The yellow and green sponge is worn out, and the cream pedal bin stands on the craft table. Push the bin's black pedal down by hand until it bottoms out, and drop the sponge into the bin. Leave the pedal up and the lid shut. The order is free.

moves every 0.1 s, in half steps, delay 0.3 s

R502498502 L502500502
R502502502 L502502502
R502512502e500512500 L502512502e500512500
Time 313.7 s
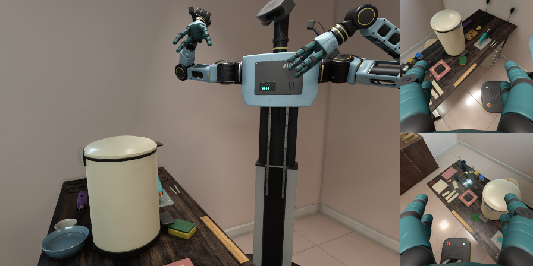C511 R492455493482563424406512532112t519434631i519566631m481566631r481434631e481475585 L577485450425562522536511593112t519566631i519434631m481434631r481566631e681494442

R504526503e500528500 L502526502e500528500
R504542503e500544500 L504542503e500544500
R502556502e502556502 L502556502e502554502
R502562502e507558509 L502562502e505556505
R502556502e507554509 L502558502e505550505
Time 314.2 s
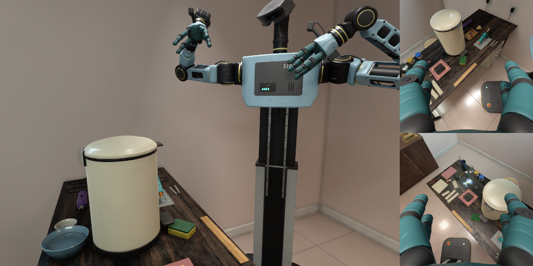C511 R492458493482563424406512532112t519434631i519566631m481566631r481434631e481478585 L577487450425562522536510593112t519566631i519434631m481434631r481566631e681498442

R504550503e505548505 L504550503e504548503
R503550505e500550500 L504548503e500550500
R502548502e500550500 L502548502e498550500
R502548502e500548500 L502548502e500548500
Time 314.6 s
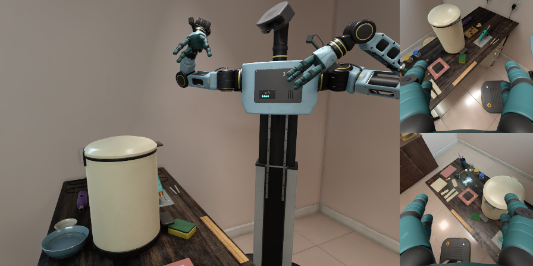C511 R492468493482563424406512532112t519434631i519566631m481566631r481434631e482487586 L577497449425562522536510593112t519566631i519434631m481434631r481566631e682506443

R502546502e500548500 L502546502e500548500
R502546502e498548498 L502546502e500548498
R502550502e498552498 L502550502e498552498
R502554502e498556500 L502554502e498558498
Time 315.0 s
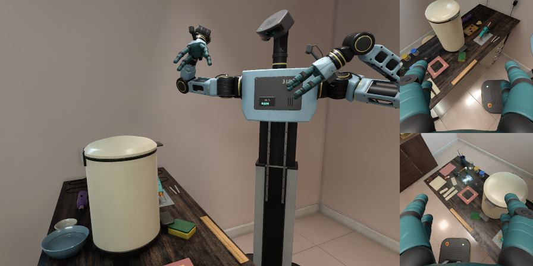C511 R492476493482563424406512532112t519434631i519566631m481566631r481434631e482495586 L577505450425562522536510593112t519566631i519434631m481434631r481566631e682514443

R502556502e500558500 L502556502e500558500
R502556502e500558500 L502554502e500556500
R502554502e500556500 L502554502e500554500
R502550502e496554497 L502550502e498554498
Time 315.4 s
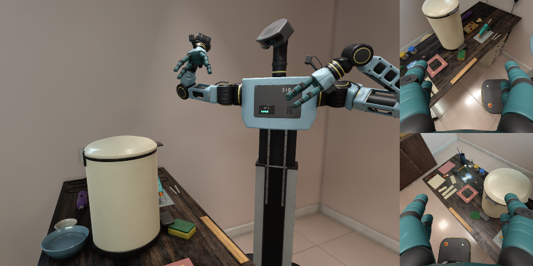C511 R492484493482563424406512532112t519434631i519566631m481566631r481434631e482504586 L577514450425562522536510593112t519566631i519434631m481434631r481566631e682523443

R502542502e491548490 L502542502e495552495
R502528502e491534490 L502528502e495538495
hold
hold
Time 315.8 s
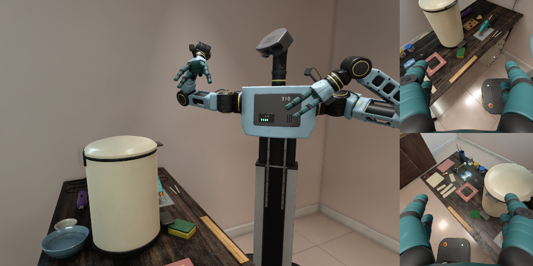C511 R492493493482563424406512532112t519434631i519566631m481566631r481434631e481513586 L577522450425562522536510593112t519566631i519434631m481434631r481566631e682532443

hold
hold
R480524499496502489500t500502501i500498501m500498501r500502501 Lt500495500i500505500m500505500r500495500
R455550492490506474500t500508503i500488504m500488504r500512504
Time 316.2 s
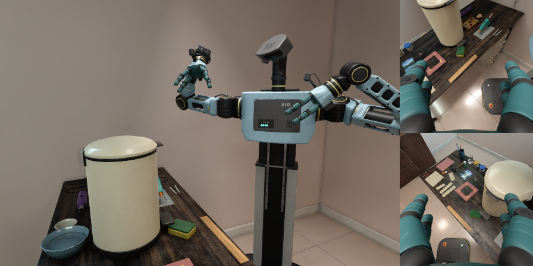C511 R492496493482563424406512532112t519434631i519566631m481566631r481434631e480515585 L577525450425562522536510593112t519566631i519434631m481434631r481566631e681534442

R435576489486510463500t500503501i500496502m500496502r500504502 Lt500495500i500505500m500505500r500495500
R427592488485512457500t500509502i500486503m500486503r500515503 Lt500495500i500505500m500505500r500495500
R431606488487514455500t500514503i500476503m500476503r500524503 L502500502t500495500i500505500m500505500r500495500
R435614487489514456500t500518503i500472503m500472503r500528503 Lt500495500i500505500m500505500r500495500
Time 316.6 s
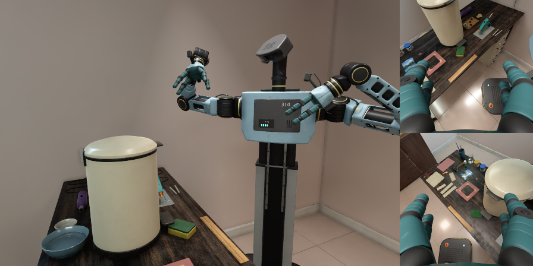C511 R488500492486562423408520533106t519438633i519561633m481561633r481439633e486520591 L577525449425562522536510593108t519562631i519438631m481438631r481562631e681534442

R443624486491516456500t500495498i500507498m500507498r500493498 Lt500496500i500504500m500504500r500496500
R451630488495516457500t500487496i500520495m500520495r500479495 Lt500496500i500504500m500504500r500496500
R460636487499518459500 Lt500496500i500504500m500504500r500496500
R469638489502518462500e517498509 Lt500496500i500504500m500504500r500496500
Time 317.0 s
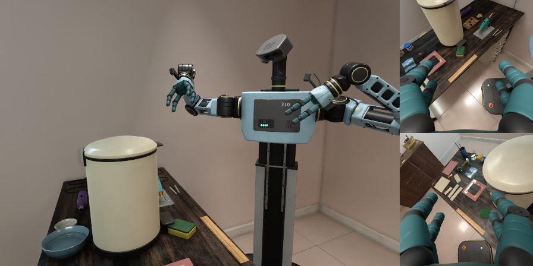C511 R477517490496559419419545537069t519453636i519539637m481539637r481461637e495526598 L577525450425562522536510593096t519556631i519444631m481444631r481556631e681534442

R478640486506520464500t500498499e505492505 Lt500496500i500504500m500504500r500496500
R486640486509520469500r500498499e493484495 Lt500496500i500504500m500504500r500496500
R494640485515520472500e480478486 Lt500496500i500504500m500504500r500496500
R503640484516520476500 Lt500495500i500504500m500504500r500496500
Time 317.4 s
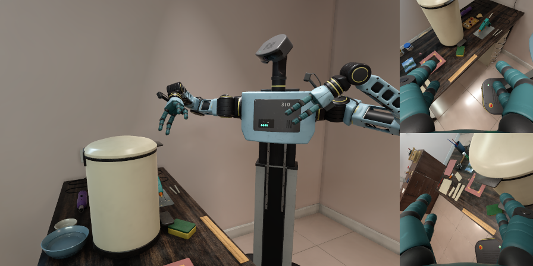C511 R470539487502558419435563543106t519438632i519561632m481561632r481439632e498526600 L577525450425562522536510593087t519551631i519448631m481448631r481552631e681535442

R509640481519522481500 Lt500495500i500504500m500504500r500496500
R515640480523526486500e441456456 Lt500495500i500504500m500504500r500496500
R522638475528528491500e426468443 Lt500495500i500505500m500505500r500495500
R531636473531528495500e417492427 Lt500495500
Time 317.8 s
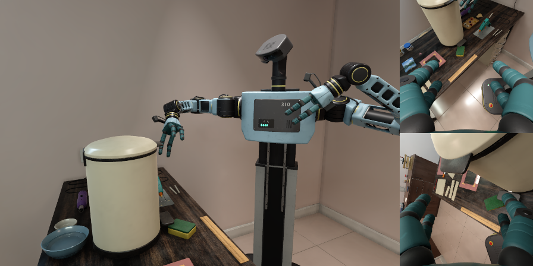C511 R469562484503563422451569554107t519438631i519562632m481562632r481438631e494522597 L577525450425562522536510593078t519546631i519452631m481452631r481548631e681534442

R536624469532530501500e414518419 Lt500495500i500505500m500505500r500495500
R538612468533532508500 Lt500495500i500505500m500505500r500495500
R536594466532534514500 Lt500495500i500505500m500505500r500495500
R534580465531534519500 Lt500495500i500505500m500505500r500495500
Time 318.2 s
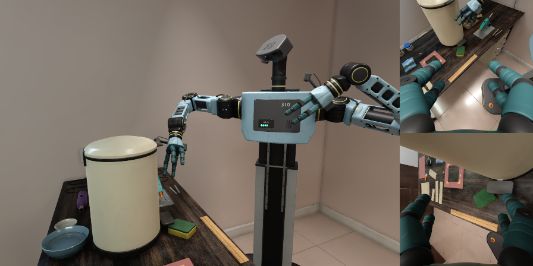C511 R472585480497574433464561570108t519438631i519562632m481562632r481438631e482519587 L577525450425562522536510593067t519540631i519457631m481457631r481543631e681535442

R532564467529534523500 Lt500495500i500505500m500505500r500495500
R530554467528532525500 Lt500495500i500505500m500505500r500495500
R530546468528532527500 Lt500495500i500505500m500505500r500495500
R530540468526532529500 Lt500495500i500505500m500505500r500495500
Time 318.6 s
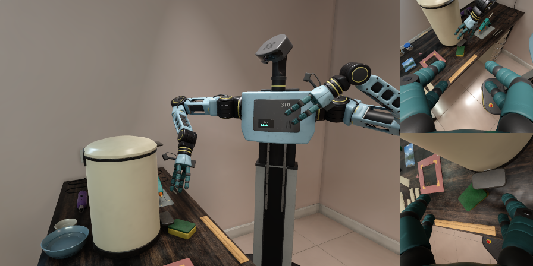C511 R478602475481585450474544586108t519438631i519562632m481562632r481438631e469525567 L577525450425562522536510593056t519534631i519462631m481462631r481538631e681534442

R527532470526532529500 Lt500495500i500505500m500505500r500495500
R527526472525530531500 Lt500495500i500505500m500505500r500495500
R525522472523530530500e524528344 Lt500495500i500505500m500505500r500495500
R525518474523530532500e536534356 Lt500494500i500505500m500505500r500495500
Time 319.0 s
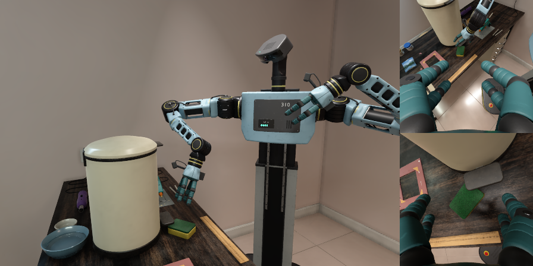C511 R482610470460586469486527595108t519438631i519562632m481562632r481438631e463530540 L577525450425562522536510593045t519528631i519467631m481467631r481533631e681534442

R523514473521530532500e547532368 Lt500494500i500505500m500505500r500495500
R525512474521530534500 Lt500494500i500506500m500506500r500494500
R522510475521528534500 Lt500494500i500506500m500506500r500494500
R522510475519528534500e570530396 Lt500494500i500506500m500506500r500494500
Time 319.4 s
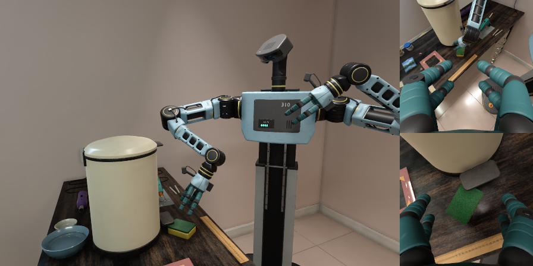C511 R485614466442581489499513599108t519438631i519562632m481562632r481438631e468535516 L577525449425562522536510593033t519522631i519473631m481473631r481527631e681534442

R520506477518528536500e575522403 Lt500494500i500506500m500506500r500494500
R520504477517526533500e578516412 Lt500494500i500506500m500506500r500494500
R515500484510520524500e557510441 Lt500494500i500506500m500506500r500494500
Re534504465 Lt500494500i500506500m500506500r500494500
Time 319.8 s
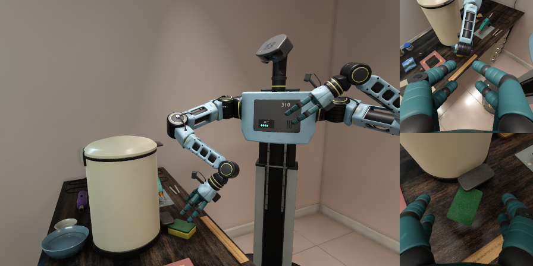C511 R488615462427568508514503599108t519438631i519562632m481562632r481438631e479541499 L578525449425562522536510593019t519514631i519479631m481479631r481521631e681534442

R502498498501504506500 Lt500494500i500506500m500506500r500494500
Li500506500m500506500r500494500
Li500506500m500506500r500494500
Li500506500m500506500r500494500
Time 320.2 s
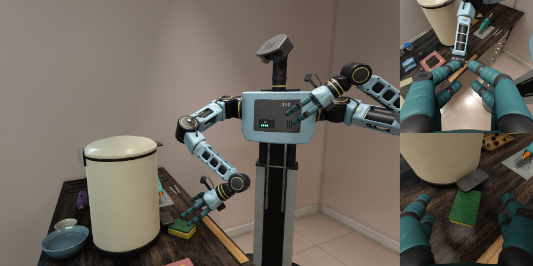C511 R490615459421557520524500597108t519438631i519562632m481562632r481437631e486542491 L578525449425562522536510593006t519507631i519486631m481486631r481514631e681534442

R500500502 Li500506500m500506500r500494500
Lt500496498i500506497m500505498r500495498
R499500506 L499498504i500507497m500506497r500494497
Lt500497499i500505498m500503498r500497498
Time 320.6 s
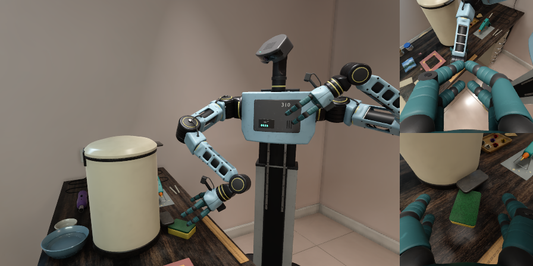C511 R490615459420557520524500597108t519438631i519562632m481562632r481437631e487542491 L578525449425562522536510593000t519505632i519491632m481492631r481508631e681534442

Lt500496499i500506498m500505498r500495498
Lt500496498i500506497
L501500504i500506497m500504498r500496498
Lt500497498i500505497
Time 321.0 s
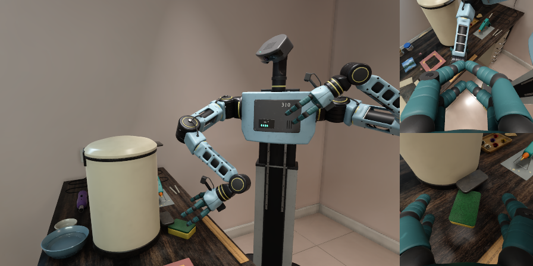C511 R490615460420557520524500597108t519438631i519562632m481562632r481437631e486542491 L578525450425562522536510593000t519504632i519492632m481494631r481506631e681534442

hold
R489508504t500511500i500489500m500489500r500511500
R468526509500500498500
R451546512t500511499i500490499m500490499r500511499
R447564513498500498500t500510499i500491499m500491499r500510499 Lt500498499
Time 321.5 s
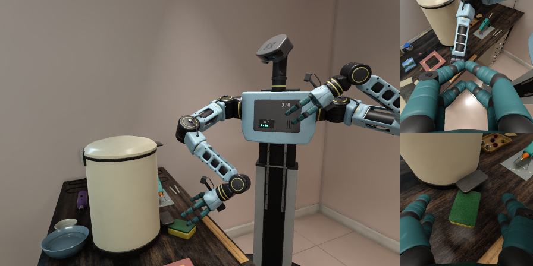C511 R489616460420557520524500597104t519440632i519560632m481560632r481439632e486542491 L578525450425562522536510593000t519504631i519492631m481494631r481506631e681534442

R453568512t500511500i500490500m500490500r500511500 Li500505498
R468566511t500513500i500489500m500489500r500512500
R483548507t500513500i500488500m500488500r500512500
R493530505t500510500i500489500m500489500r500512500
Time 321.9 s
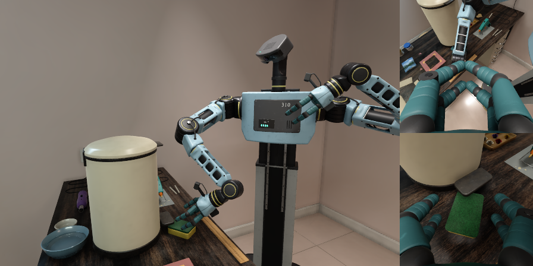C511 R482625461421557520525500597076t519455631i519547631m481547631r481453631e485545494 L578525450425562522536510593000t519505631i519492631m481494631r481506631e681534442

Rt500505500i500490500m500490500r500505500
Rt500503500i500495500m500495500r500505500 Li500504498
Ri500496500m500495500r500505500
Rm500495500
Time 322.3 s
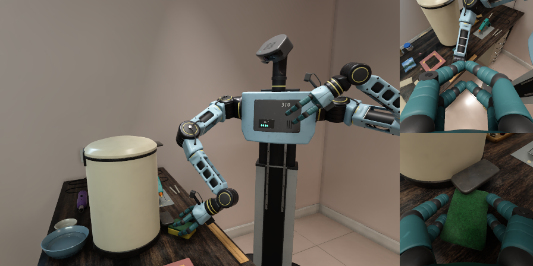C511 R480631462421558520524500597051t519468631i519535631m481537631r481463631e486548494 L578525450425562522536510593000t519505631i519492631m481494631r481506631e681534442

hold
Rr500505500 Lm500503498
Lr500497498
Rr500501500
Rt500503499i500495499m500495499r500504499
Rt500506499i500490498m500490499r500510499 Lt500498499
Rt500500501i500501500m500495500r500505500
Rt500499501i500499500m500499500r500501500 Lt500499499
R500500502t500496501i500505501m500496500r500504500
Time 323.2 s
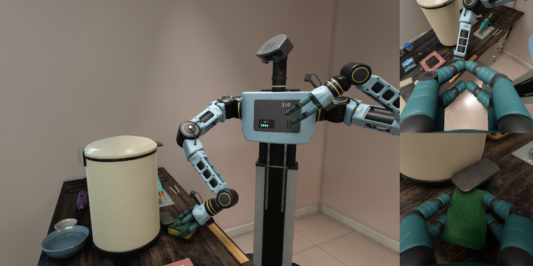C511 R479631462421558520524500597042t519470631i519529631m481535631r481464631e486548494 L578525450425562522536510593000t519505631i519492631m481493630r481507630e681534442

Rt500498500m500494499r500506500
R502500502m500493499r500507500 Lt500498499
R510500500m500492499r500508500
R523500496m500492500r500508500
R538500492m500491500
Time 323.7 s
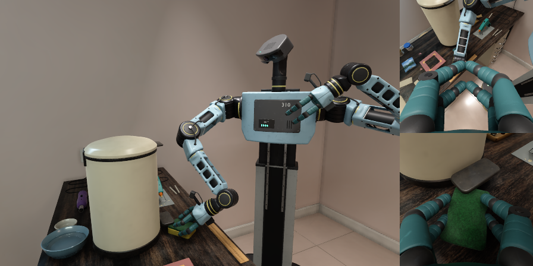C511 R479631462421558520524500597044t519469631i519530631m481535631r481465631e486548494 L578525450425562522536510593000t519505631i519492631m481493630r481507630e681534442

R550498490m500491499r500508499
R555488489m500491499r500508499
R555476487500498500500r500509499
R542452489500492500500m500491499
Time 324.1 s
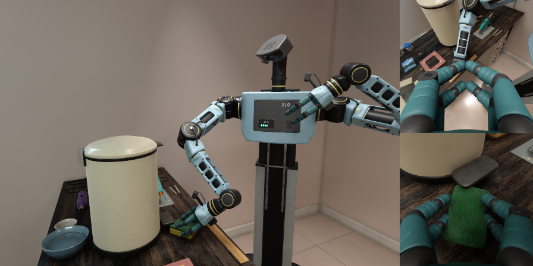C511 R484631461421558520524500597045t519469631i519530631m481533632r481467632e489549493 L578525450425562522536510593000t519505631i519492631m481493630r481507630e681534442

R530428489500484500500
R514400486500478502500m500491498r500508498
R505382481500472502500e470418495
R494370473501468504500e470402497
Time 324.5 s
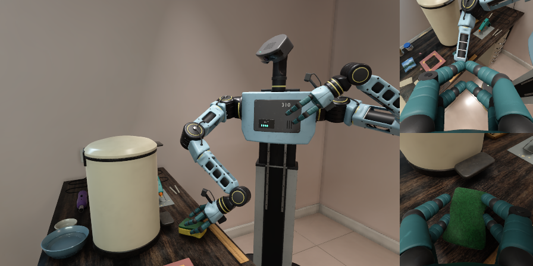C511 R492625458420558517520500598045t519469631i519530631m481532632r481469632e490547490 L578525450425562522536510593000t519505631i519492631m481493630r481507630e681534442

R488366465501466504500e469398505
R478366460501468504500e469398513
R473368457499468504500e470404523
R467368454499468504500r500506499e468412535
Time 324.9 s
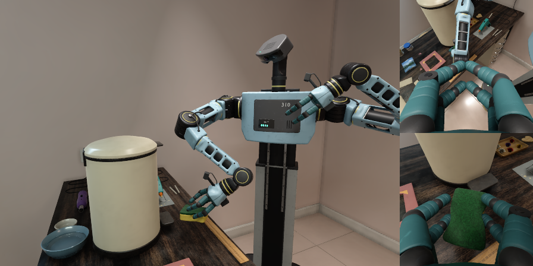C511 R492605454418557502503500600045t519469631i519530631m481530631r481470631e485532490 L578525450425562523536510593000t519505631i519492631m481493630r481507630e681534442

R466370452499468504500e471418540 L495500503
R464372449499468504500 L470510511499496506500
R462372447499468504500 L438520518500494510500
R462374447499468506500 L409534525501490516500
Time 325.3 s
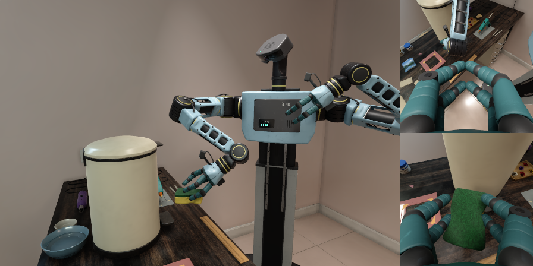C511 R487584446418556487485500599045t519469631i519530631m481530631r481470631e479517495 L578525450425562522536510593000t519505631i519492631m481493630r481507630e681534442

R462374449497468506500r500505499 L389542532501488518500
R462374451497468506500m500494499 L381544535503488521500
R461372453497468506500 L378546538503488521500
R465376456497468506500 L378546538503488521500
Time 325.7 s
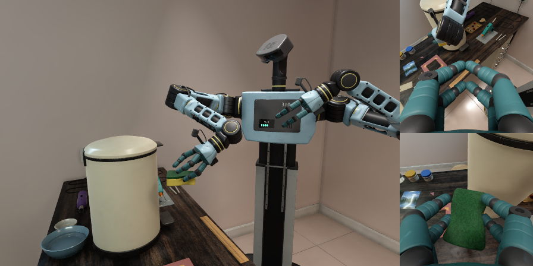C511 R481563436421554473467500594045t519469631i519530631m481530631r481470631e475507504 L565530452420557519531512594000t519505631i519492631m481493630r481507630e674538439

R468380460497470506500 L378546538503488519500
R473396467497474506500 L378546538505488519500
R478414474497480506500 L378546538505490517500
R485444483497486504500 L378546536505490517500
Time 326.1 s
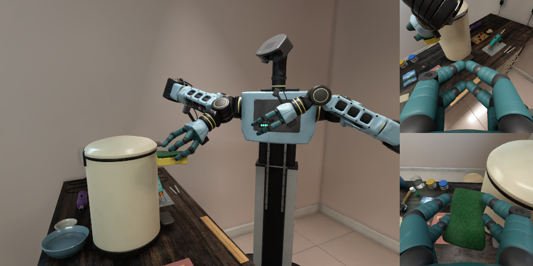C511 R475543428425552458451500587045t519469631i519530631m481530631r481469631e472500512 L545537457413548515524513596000t519505631i519492631m481493630r481507630e659545435

Rr500506500 L377542534506490515500
L375540532508490515500
R502496502 L375538532508490513500
L373536529508492513500
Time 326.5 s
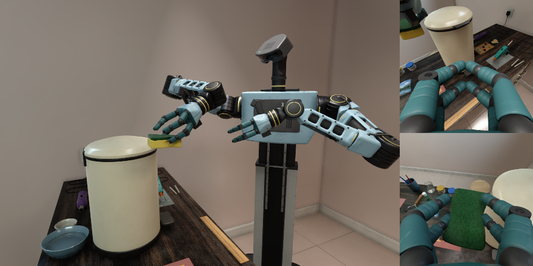C511 R472532424429550451443500582045t519469631i519530631m481530631r481469631e472498516 L524545463409539512518512598000t519505631i519492631m481493630r481507630e641553436

Rm500495499 L372532525508492512500
Rr500507499 L370528523508492512500i500503498
L371524519511492510500
L376520516511492508500
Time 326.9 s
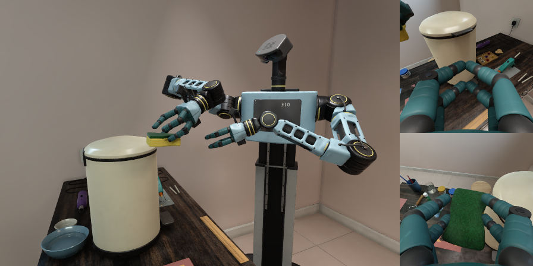C511 R472532424429550451443500582045t519469631i519530631m481530631r481469632e471498517 L503550467406533509513508599000t519505631i519492631m481493630r481507630e624559442

L382514513509494506500
L399508509509494506500
L418504506
Rr500507498 L449500504
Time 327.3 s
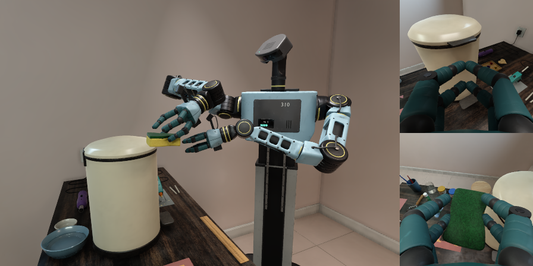C511 R472532424429550451443500582045t519469631i519530631m481531631r481469631e471498517 L482554469404528507509503600000t519505630i519492630m481493630r481507630e607559451

L476498500502498502500
Rm500493499
L502498500
hold
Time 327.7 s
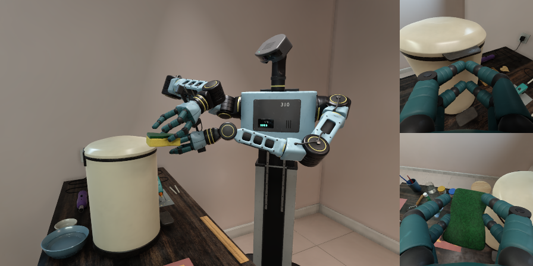C511 R472532424429550451443500582045t519469631i519530631m481531631r481470631e471498517 L471555470404526507507501600000t519505630i519492630m481493630r481507630e598556456

Li500504499
hold
hold
R506496501r500506500 L504498501
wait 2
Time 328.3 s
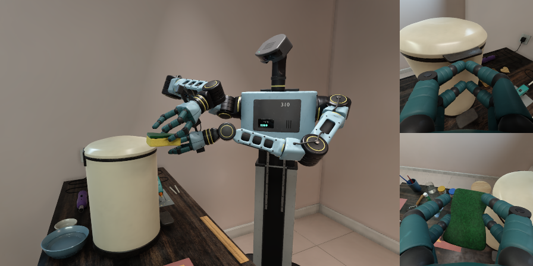C511 R472532424429550451443500582045t519469631i519530631m481531631r481470631e471498517 L471555469404526506507500600000t519505630i519492630m481493630r481507630e598556456

R504498501r500506499
Rm500492499r500506499
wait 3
L504500501
Re500508500 L504506501e498510502
L504512501e498516502
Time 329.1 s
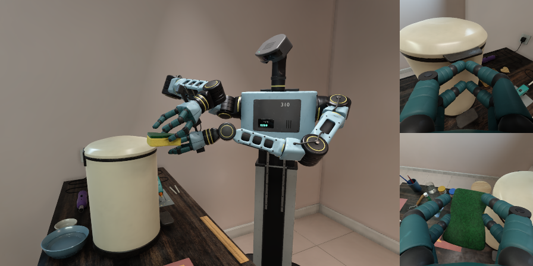C511 R472532424429550451443500582045t519469631i519530631m481531631r481469631e472498516 L471555469404526506507500600000t519505630i519492630m481493630r481507630e598556456

R504496503e502516500 L504516503e498522502
Re504516501 L504520503e498522500
Re504518501 L504526503e498526500
Rr500505499e504522501 L504530501e498530500
Re504526501 L502536500e498536500
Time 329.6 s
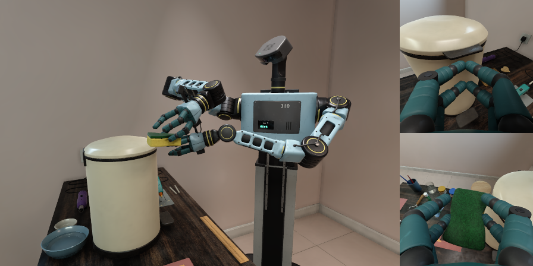C511 R472532424429550451443500582045t519469631i519530631m481531631r481469631e472500517 L471557469404526506507500600000t519505630i519492630m481493630r481507630e598559456

Re506530501 L502540500e498540500
R502496500r500506499e506532501 L502544502e498544500
Re506534501 L504546503e498548500
Re508536499 L504548503e498550500
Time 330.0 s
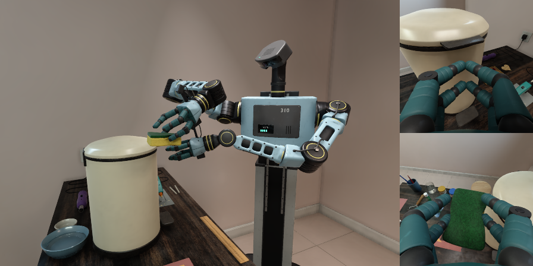C511 R472532424429550451443500582045t519469631i519530631m481530631r481469631e473504517 L471562469404526506507500600000t519505630i519492630m481493630r481507630e598565456

Re508538499 L504552501e500554500
Re508538499 L504554501e500554500
Rm500494500e508538499 L504556501e500554500
Rr500507499e511536498 L504558501e500554500
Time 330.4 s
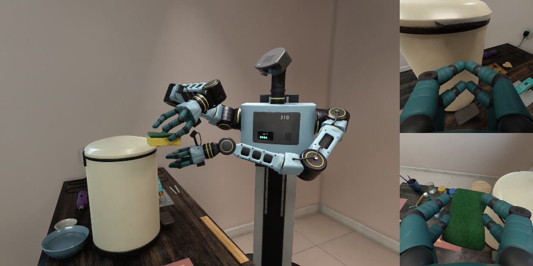C511 R472531424429550451443500582045t519469631i519530631m481530631r481469631e474510518 L471570469404526506507500600000t519505630i519492630m481493630r481507630e598573456

Re511538498 L502558502e500554502
Rm500493499e511538498 L502560502e500554502
Re511538496 L502556502e500554502
Re513536496 L504554501e500554500
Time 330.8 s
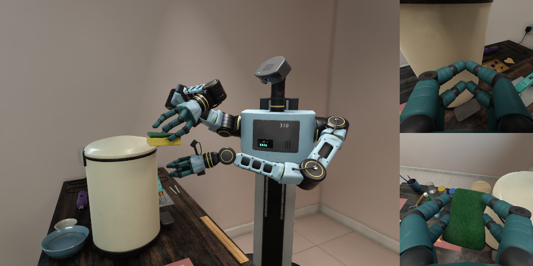C511 R472531424429550451443500582045t519469631i519530631m481531632r481469631e475516518 L471580469404526506507500600000t519505630i519492630m481493630r481507630e598582456

Re513536496 L504554501e500554500
Rm500492498e513536496 L504552501e500552500
Re513536494 L504550503e498550500
R504500503e513536494 L502550502e498550500
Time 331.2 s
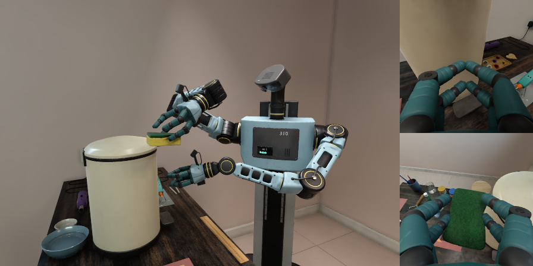C511 R472531424429550451443500582045t519469631i519530631m481531632r481469631e477522517 L471589469404526506507500600000t519505630i519492630m481493630r481507630e598592457

Rr500507499e515536494 L502548502e498550500
Re515536492 L502546500e498550498
Re517536493 L504542501e498548498
Rm500494499r500508499e517534493 L504538501e498546498
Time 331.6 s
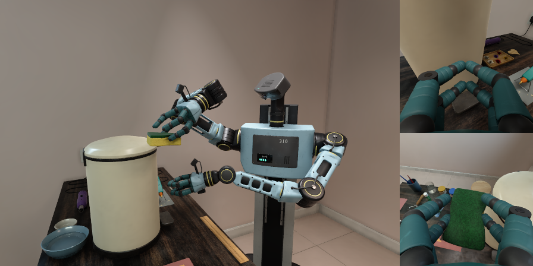C511 R472531424429550451443500582045t519469631i519530631m481530631r481469631e479527517 L471598469404526506507500600000t519505630i519492630m481493630r481507630e598600457

Re515530492 L504534501e498540498
Re513526494 L502530502e498534500
R504500501 L502526502e498526500
L502522502e498522502
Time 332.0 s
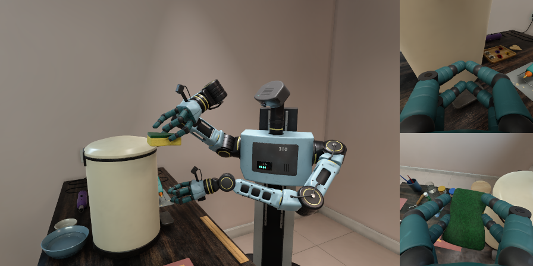C511 R472531424429550451443500582045t519469631i519530631m481530631r481469631e482533516 L471605469404526506507500600000t519505630i519492630m481493630r481507630e598608456

L502518500e500516500
L504512501
Rm500495499
hold
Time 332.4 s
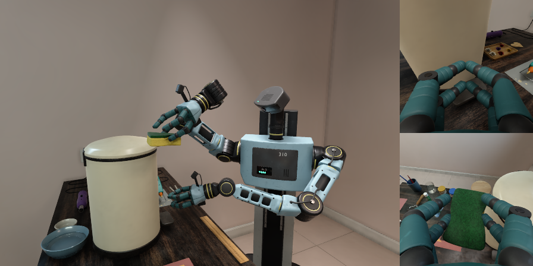C511 R472532424429550451443500582045t519469631i519530631m481530631r481470631e484536515 L471610469404526506507500600000t519505630i519492630m481493630r481507630e598612456

hold
Rr500506499 L490524496
L481546493502500500500
L477558490
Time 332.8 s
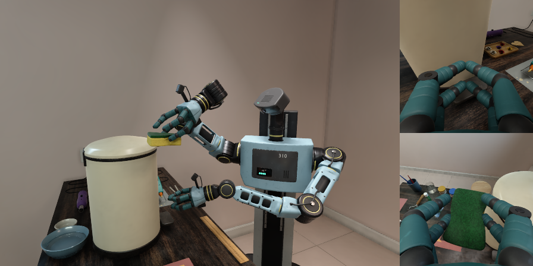C511 R472531424429550451443500582045t519469631i519530631m481531631r481470631e484536515 L471611469404526506507500600000t519505630i519492630m481493630r481507630e598613456

L483556493e491496507
L492548497e492492499
Rm500493499 L498542498
L500538498
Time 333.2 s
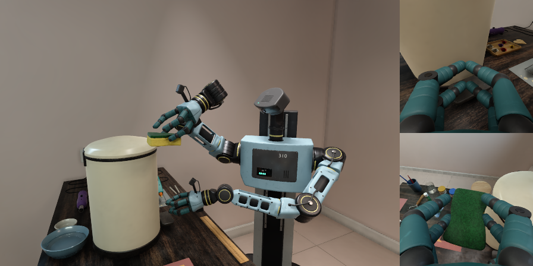C511 R472532424429550451443500582045t519469631i519530631m481531631r481470631e484536515 L468618468404526507507499600000t519505630i519492630m481493630r481507630e597613458

Rm500493498r500505498 L502538500
L502550500e497502504
L500556498e500502502
Rr500506499 L500548498t500499499
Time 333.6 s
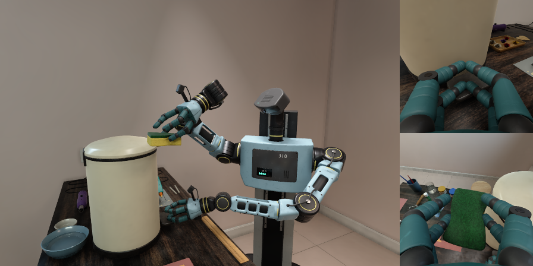C511 R473531424429550451443500582045t519469631i519530631m481531631r481470631e484536515 L467623468403524507507500600000t519505630i519492630m481493630r481506630e596612458

Rm500493499
hold
hold
Rr500506500
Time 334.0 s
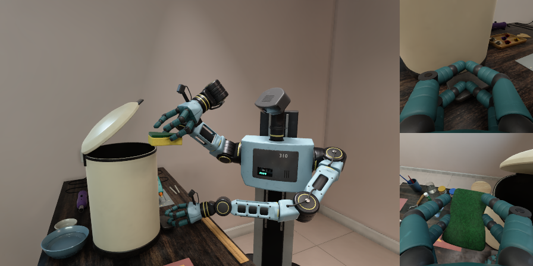C511 R473532424429550451443500582045t519469631i519530631m481531630r481469630e484536515 L467628468403524507507500600000t519505630i519492630m481493630r481506630e596613458

Rm500493500
Lt500498499
R488500510
R464502531
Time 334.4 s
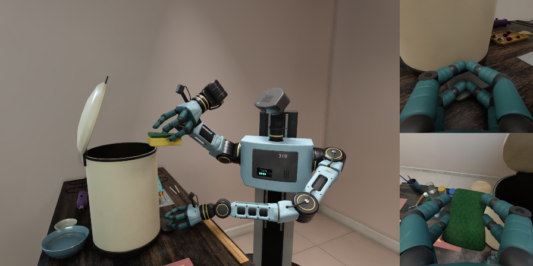C511 R472532424429550451443500582045t519469631i519530631m481531630r481469631e484536515 L467629468403525507507500600000t519506630i519492630m481493630r481506630e596613458

R439504551502500498500r500507500
R418504567
R408502576
R403500581r500507499
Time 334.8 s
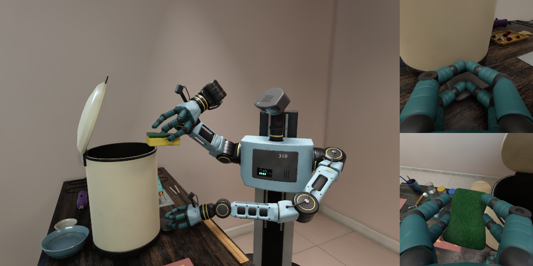C511 R469532427429550451443500582045t519469631i519530631m481531631r481469631e481538519 L467629468403525507507500600000t519505630i519492630m481493630r481506630e596613458

R403502583
R401504583
R404510579
R410516574
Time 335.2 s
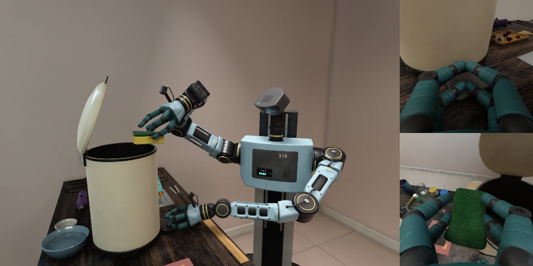C511 R454532439429551451443500582045t519469631i519530631m481531631r481469632e473544530 L467629468403525507507500600000t519505630i519492630m481493630r481506630e596613458

R422522566498502502500
R436526554
R455524539m500493498r500507498
hold
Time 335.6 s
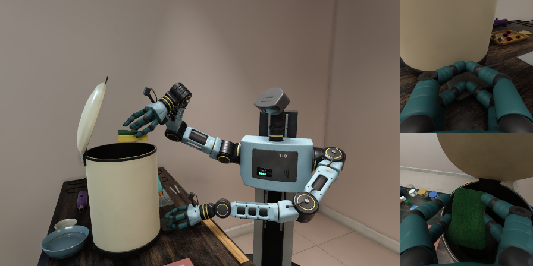C511 R438534451429551451443500582045t519469631i519530631m481531631r481469632e468552540 L467629468403525507507500600000t519505630i519492630m481493630r481506630e596613458

R490506511
hold
R502500502r500506499
hold
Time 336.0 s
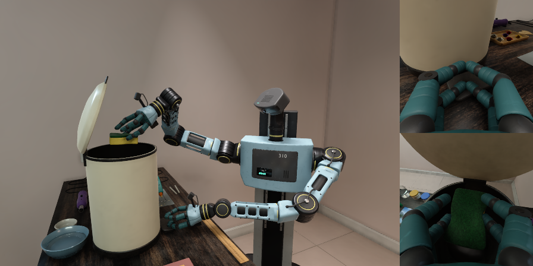C511 R431538457429550451443500582045t519469631i519530631m481531631r481470631e467557544 L467629468403525507507500600000t519505630i519492630m481493630r481506630e596613458

Rt500494500i500506500m500499500r500499500
Rt500483500i500518500m500513501r500485501
Rt500476500i500525500m500524501r500474500
Rm500525499r500473498
Rm500517498r500483498
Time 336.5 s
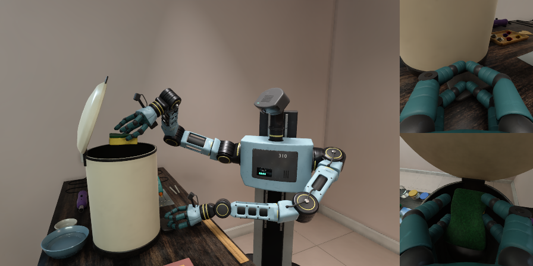C511 R430538458429550451443500582050t519466631i519532631m481532631r481468631e467557545 L467629468403525507507500600000t519505630i519492630m481493630r481506630e596613458

Rm500507499r500494499
Rm500501500r500501501
Rr500502501
hold
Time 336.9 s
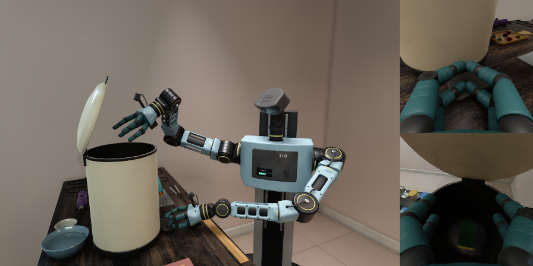C511 R430538457429550451443500582093t519445631i519554632m481556631r481442630e467557545 L467629468403525507507500600000t519505630i519492630m481493630r481506630e596613458

Rm500499500
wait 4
R501496506
R494486534500500502500
R489474567497500504500
R481462600497500506500
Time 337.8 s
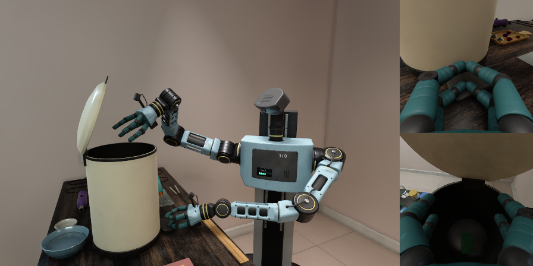C511 R430538457429550451443500582095t519444631i519555631m481555631r481444631e467557545 L467629468403525507507500600000t519505630i519492630m481493630r481506630e596613458

R478456620497500506500
R476452630497500508500
R476450632495500507500
R476450630495500507500
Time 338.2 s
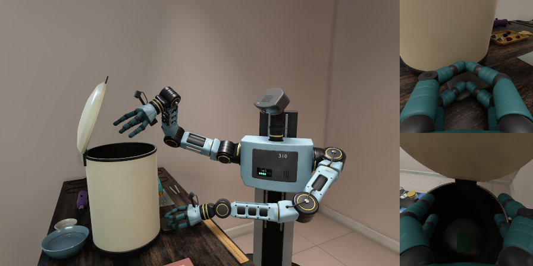C511 R428534468428548450443500582095t519444631i519555631m481555631r481444631e466562551 L467629468403525507507500600000t519505630i519492630m481493630r481506630e596613458

R477452624
R480460608497502506500
R483468588
R490478557499502504500
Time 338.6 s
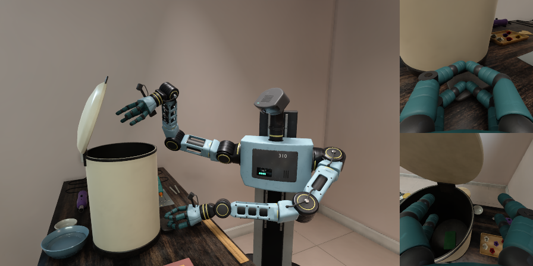C511 R424526489426544448443500582095t519444631i519555631m481555631r481444631e466567558 L467629468403525507507500600000t519505630i519492630m481493630r481506630e596613458

hold
hold
hold
hold
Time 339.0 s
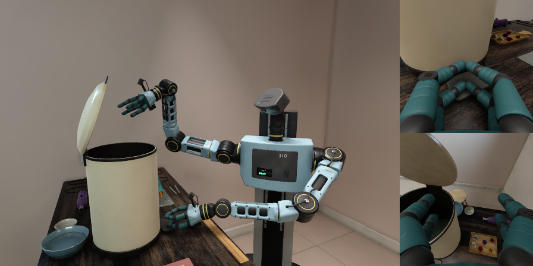C511 R421521503425542448443500582095t519444631i519556631m481555631r481444631e467568560 L467629468403525507507500600000t519505630i519492630m481493630r481506630e596613458

L502490500i500503499m500503499
L504468499t500507502i500495501m500495501r500506501
L510436500t500520502i500479502m500479502r500521502
R504498503 L522412504t500530501i500470501m500470501r500530501
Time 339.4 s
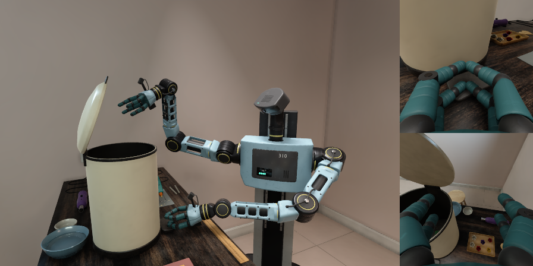C511 R421520503425541448443500582095t519444631i519555631m481555631r481444631e467568560 L467629468403525507507500600000t519505630i519492630m481493630r481506630e596613458

L547404508i500473500m500470500r500527500
L571410510t500517499m500481499
L591426511m500492499
L600442511
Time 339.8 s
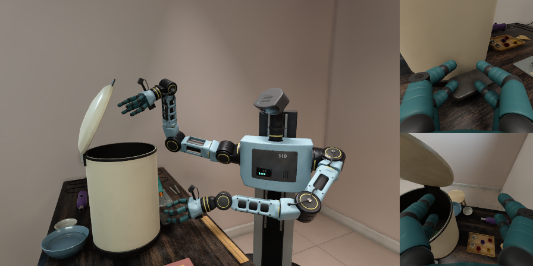C511 R421521503425541448443500582095t519444631i519555631m481555631r481444631e467568560 L470618468404526507507499600047t519532632i519468632m481469632r481531632e598611454

L594458510t500501500i500500499r500501500
L578470509
L552482507t500499500i500501500m500501500
hold
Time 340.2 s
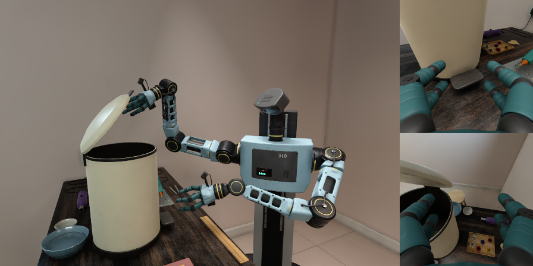C511 R421520503425541448443500582095t519444631i519555631m481555631r481444631e467568560 L484607470404526506506499600062t519539631i519461631m481461631r481538631e609613448

hold
hold
hold
hold
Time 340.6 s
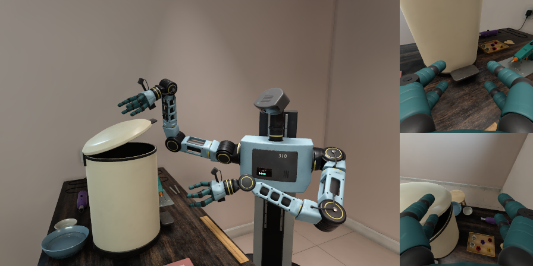C511 R421521503425541448443500582095t519444631i519555631m481555631r481444631e467568560 L490605470404526506507499600060t519538631i519462631m481462631r481539631e613615446

hold
hold
hold
hold
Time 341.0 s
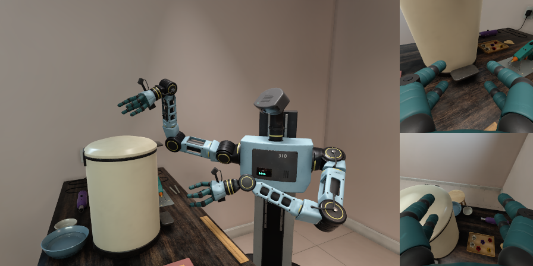C511 R421521503425541448443500582095t519444631i519555631m481555631r481444631e467568560 L490605470404526507507499600060t519538631i519462631m481462631r481539631e613615446

hold
hold
hold
hold
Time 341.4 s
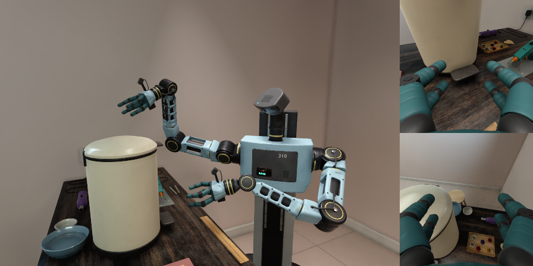C511 R421521503425541448443500582095t519444631i519555631m481555631r481444631e467568560 L490605470404526507507499600060t519538631i519462631m481462631r481539631e613615446

hold
hold
hold
hold
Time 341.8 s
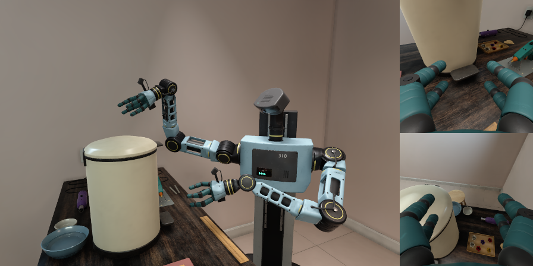C511 R421521503425541448443500582095t519444631i519555631m481555631r481444631e467568560 L490605470404526507507499600060t519538631i519462631m481462631r481539631e613615446

done
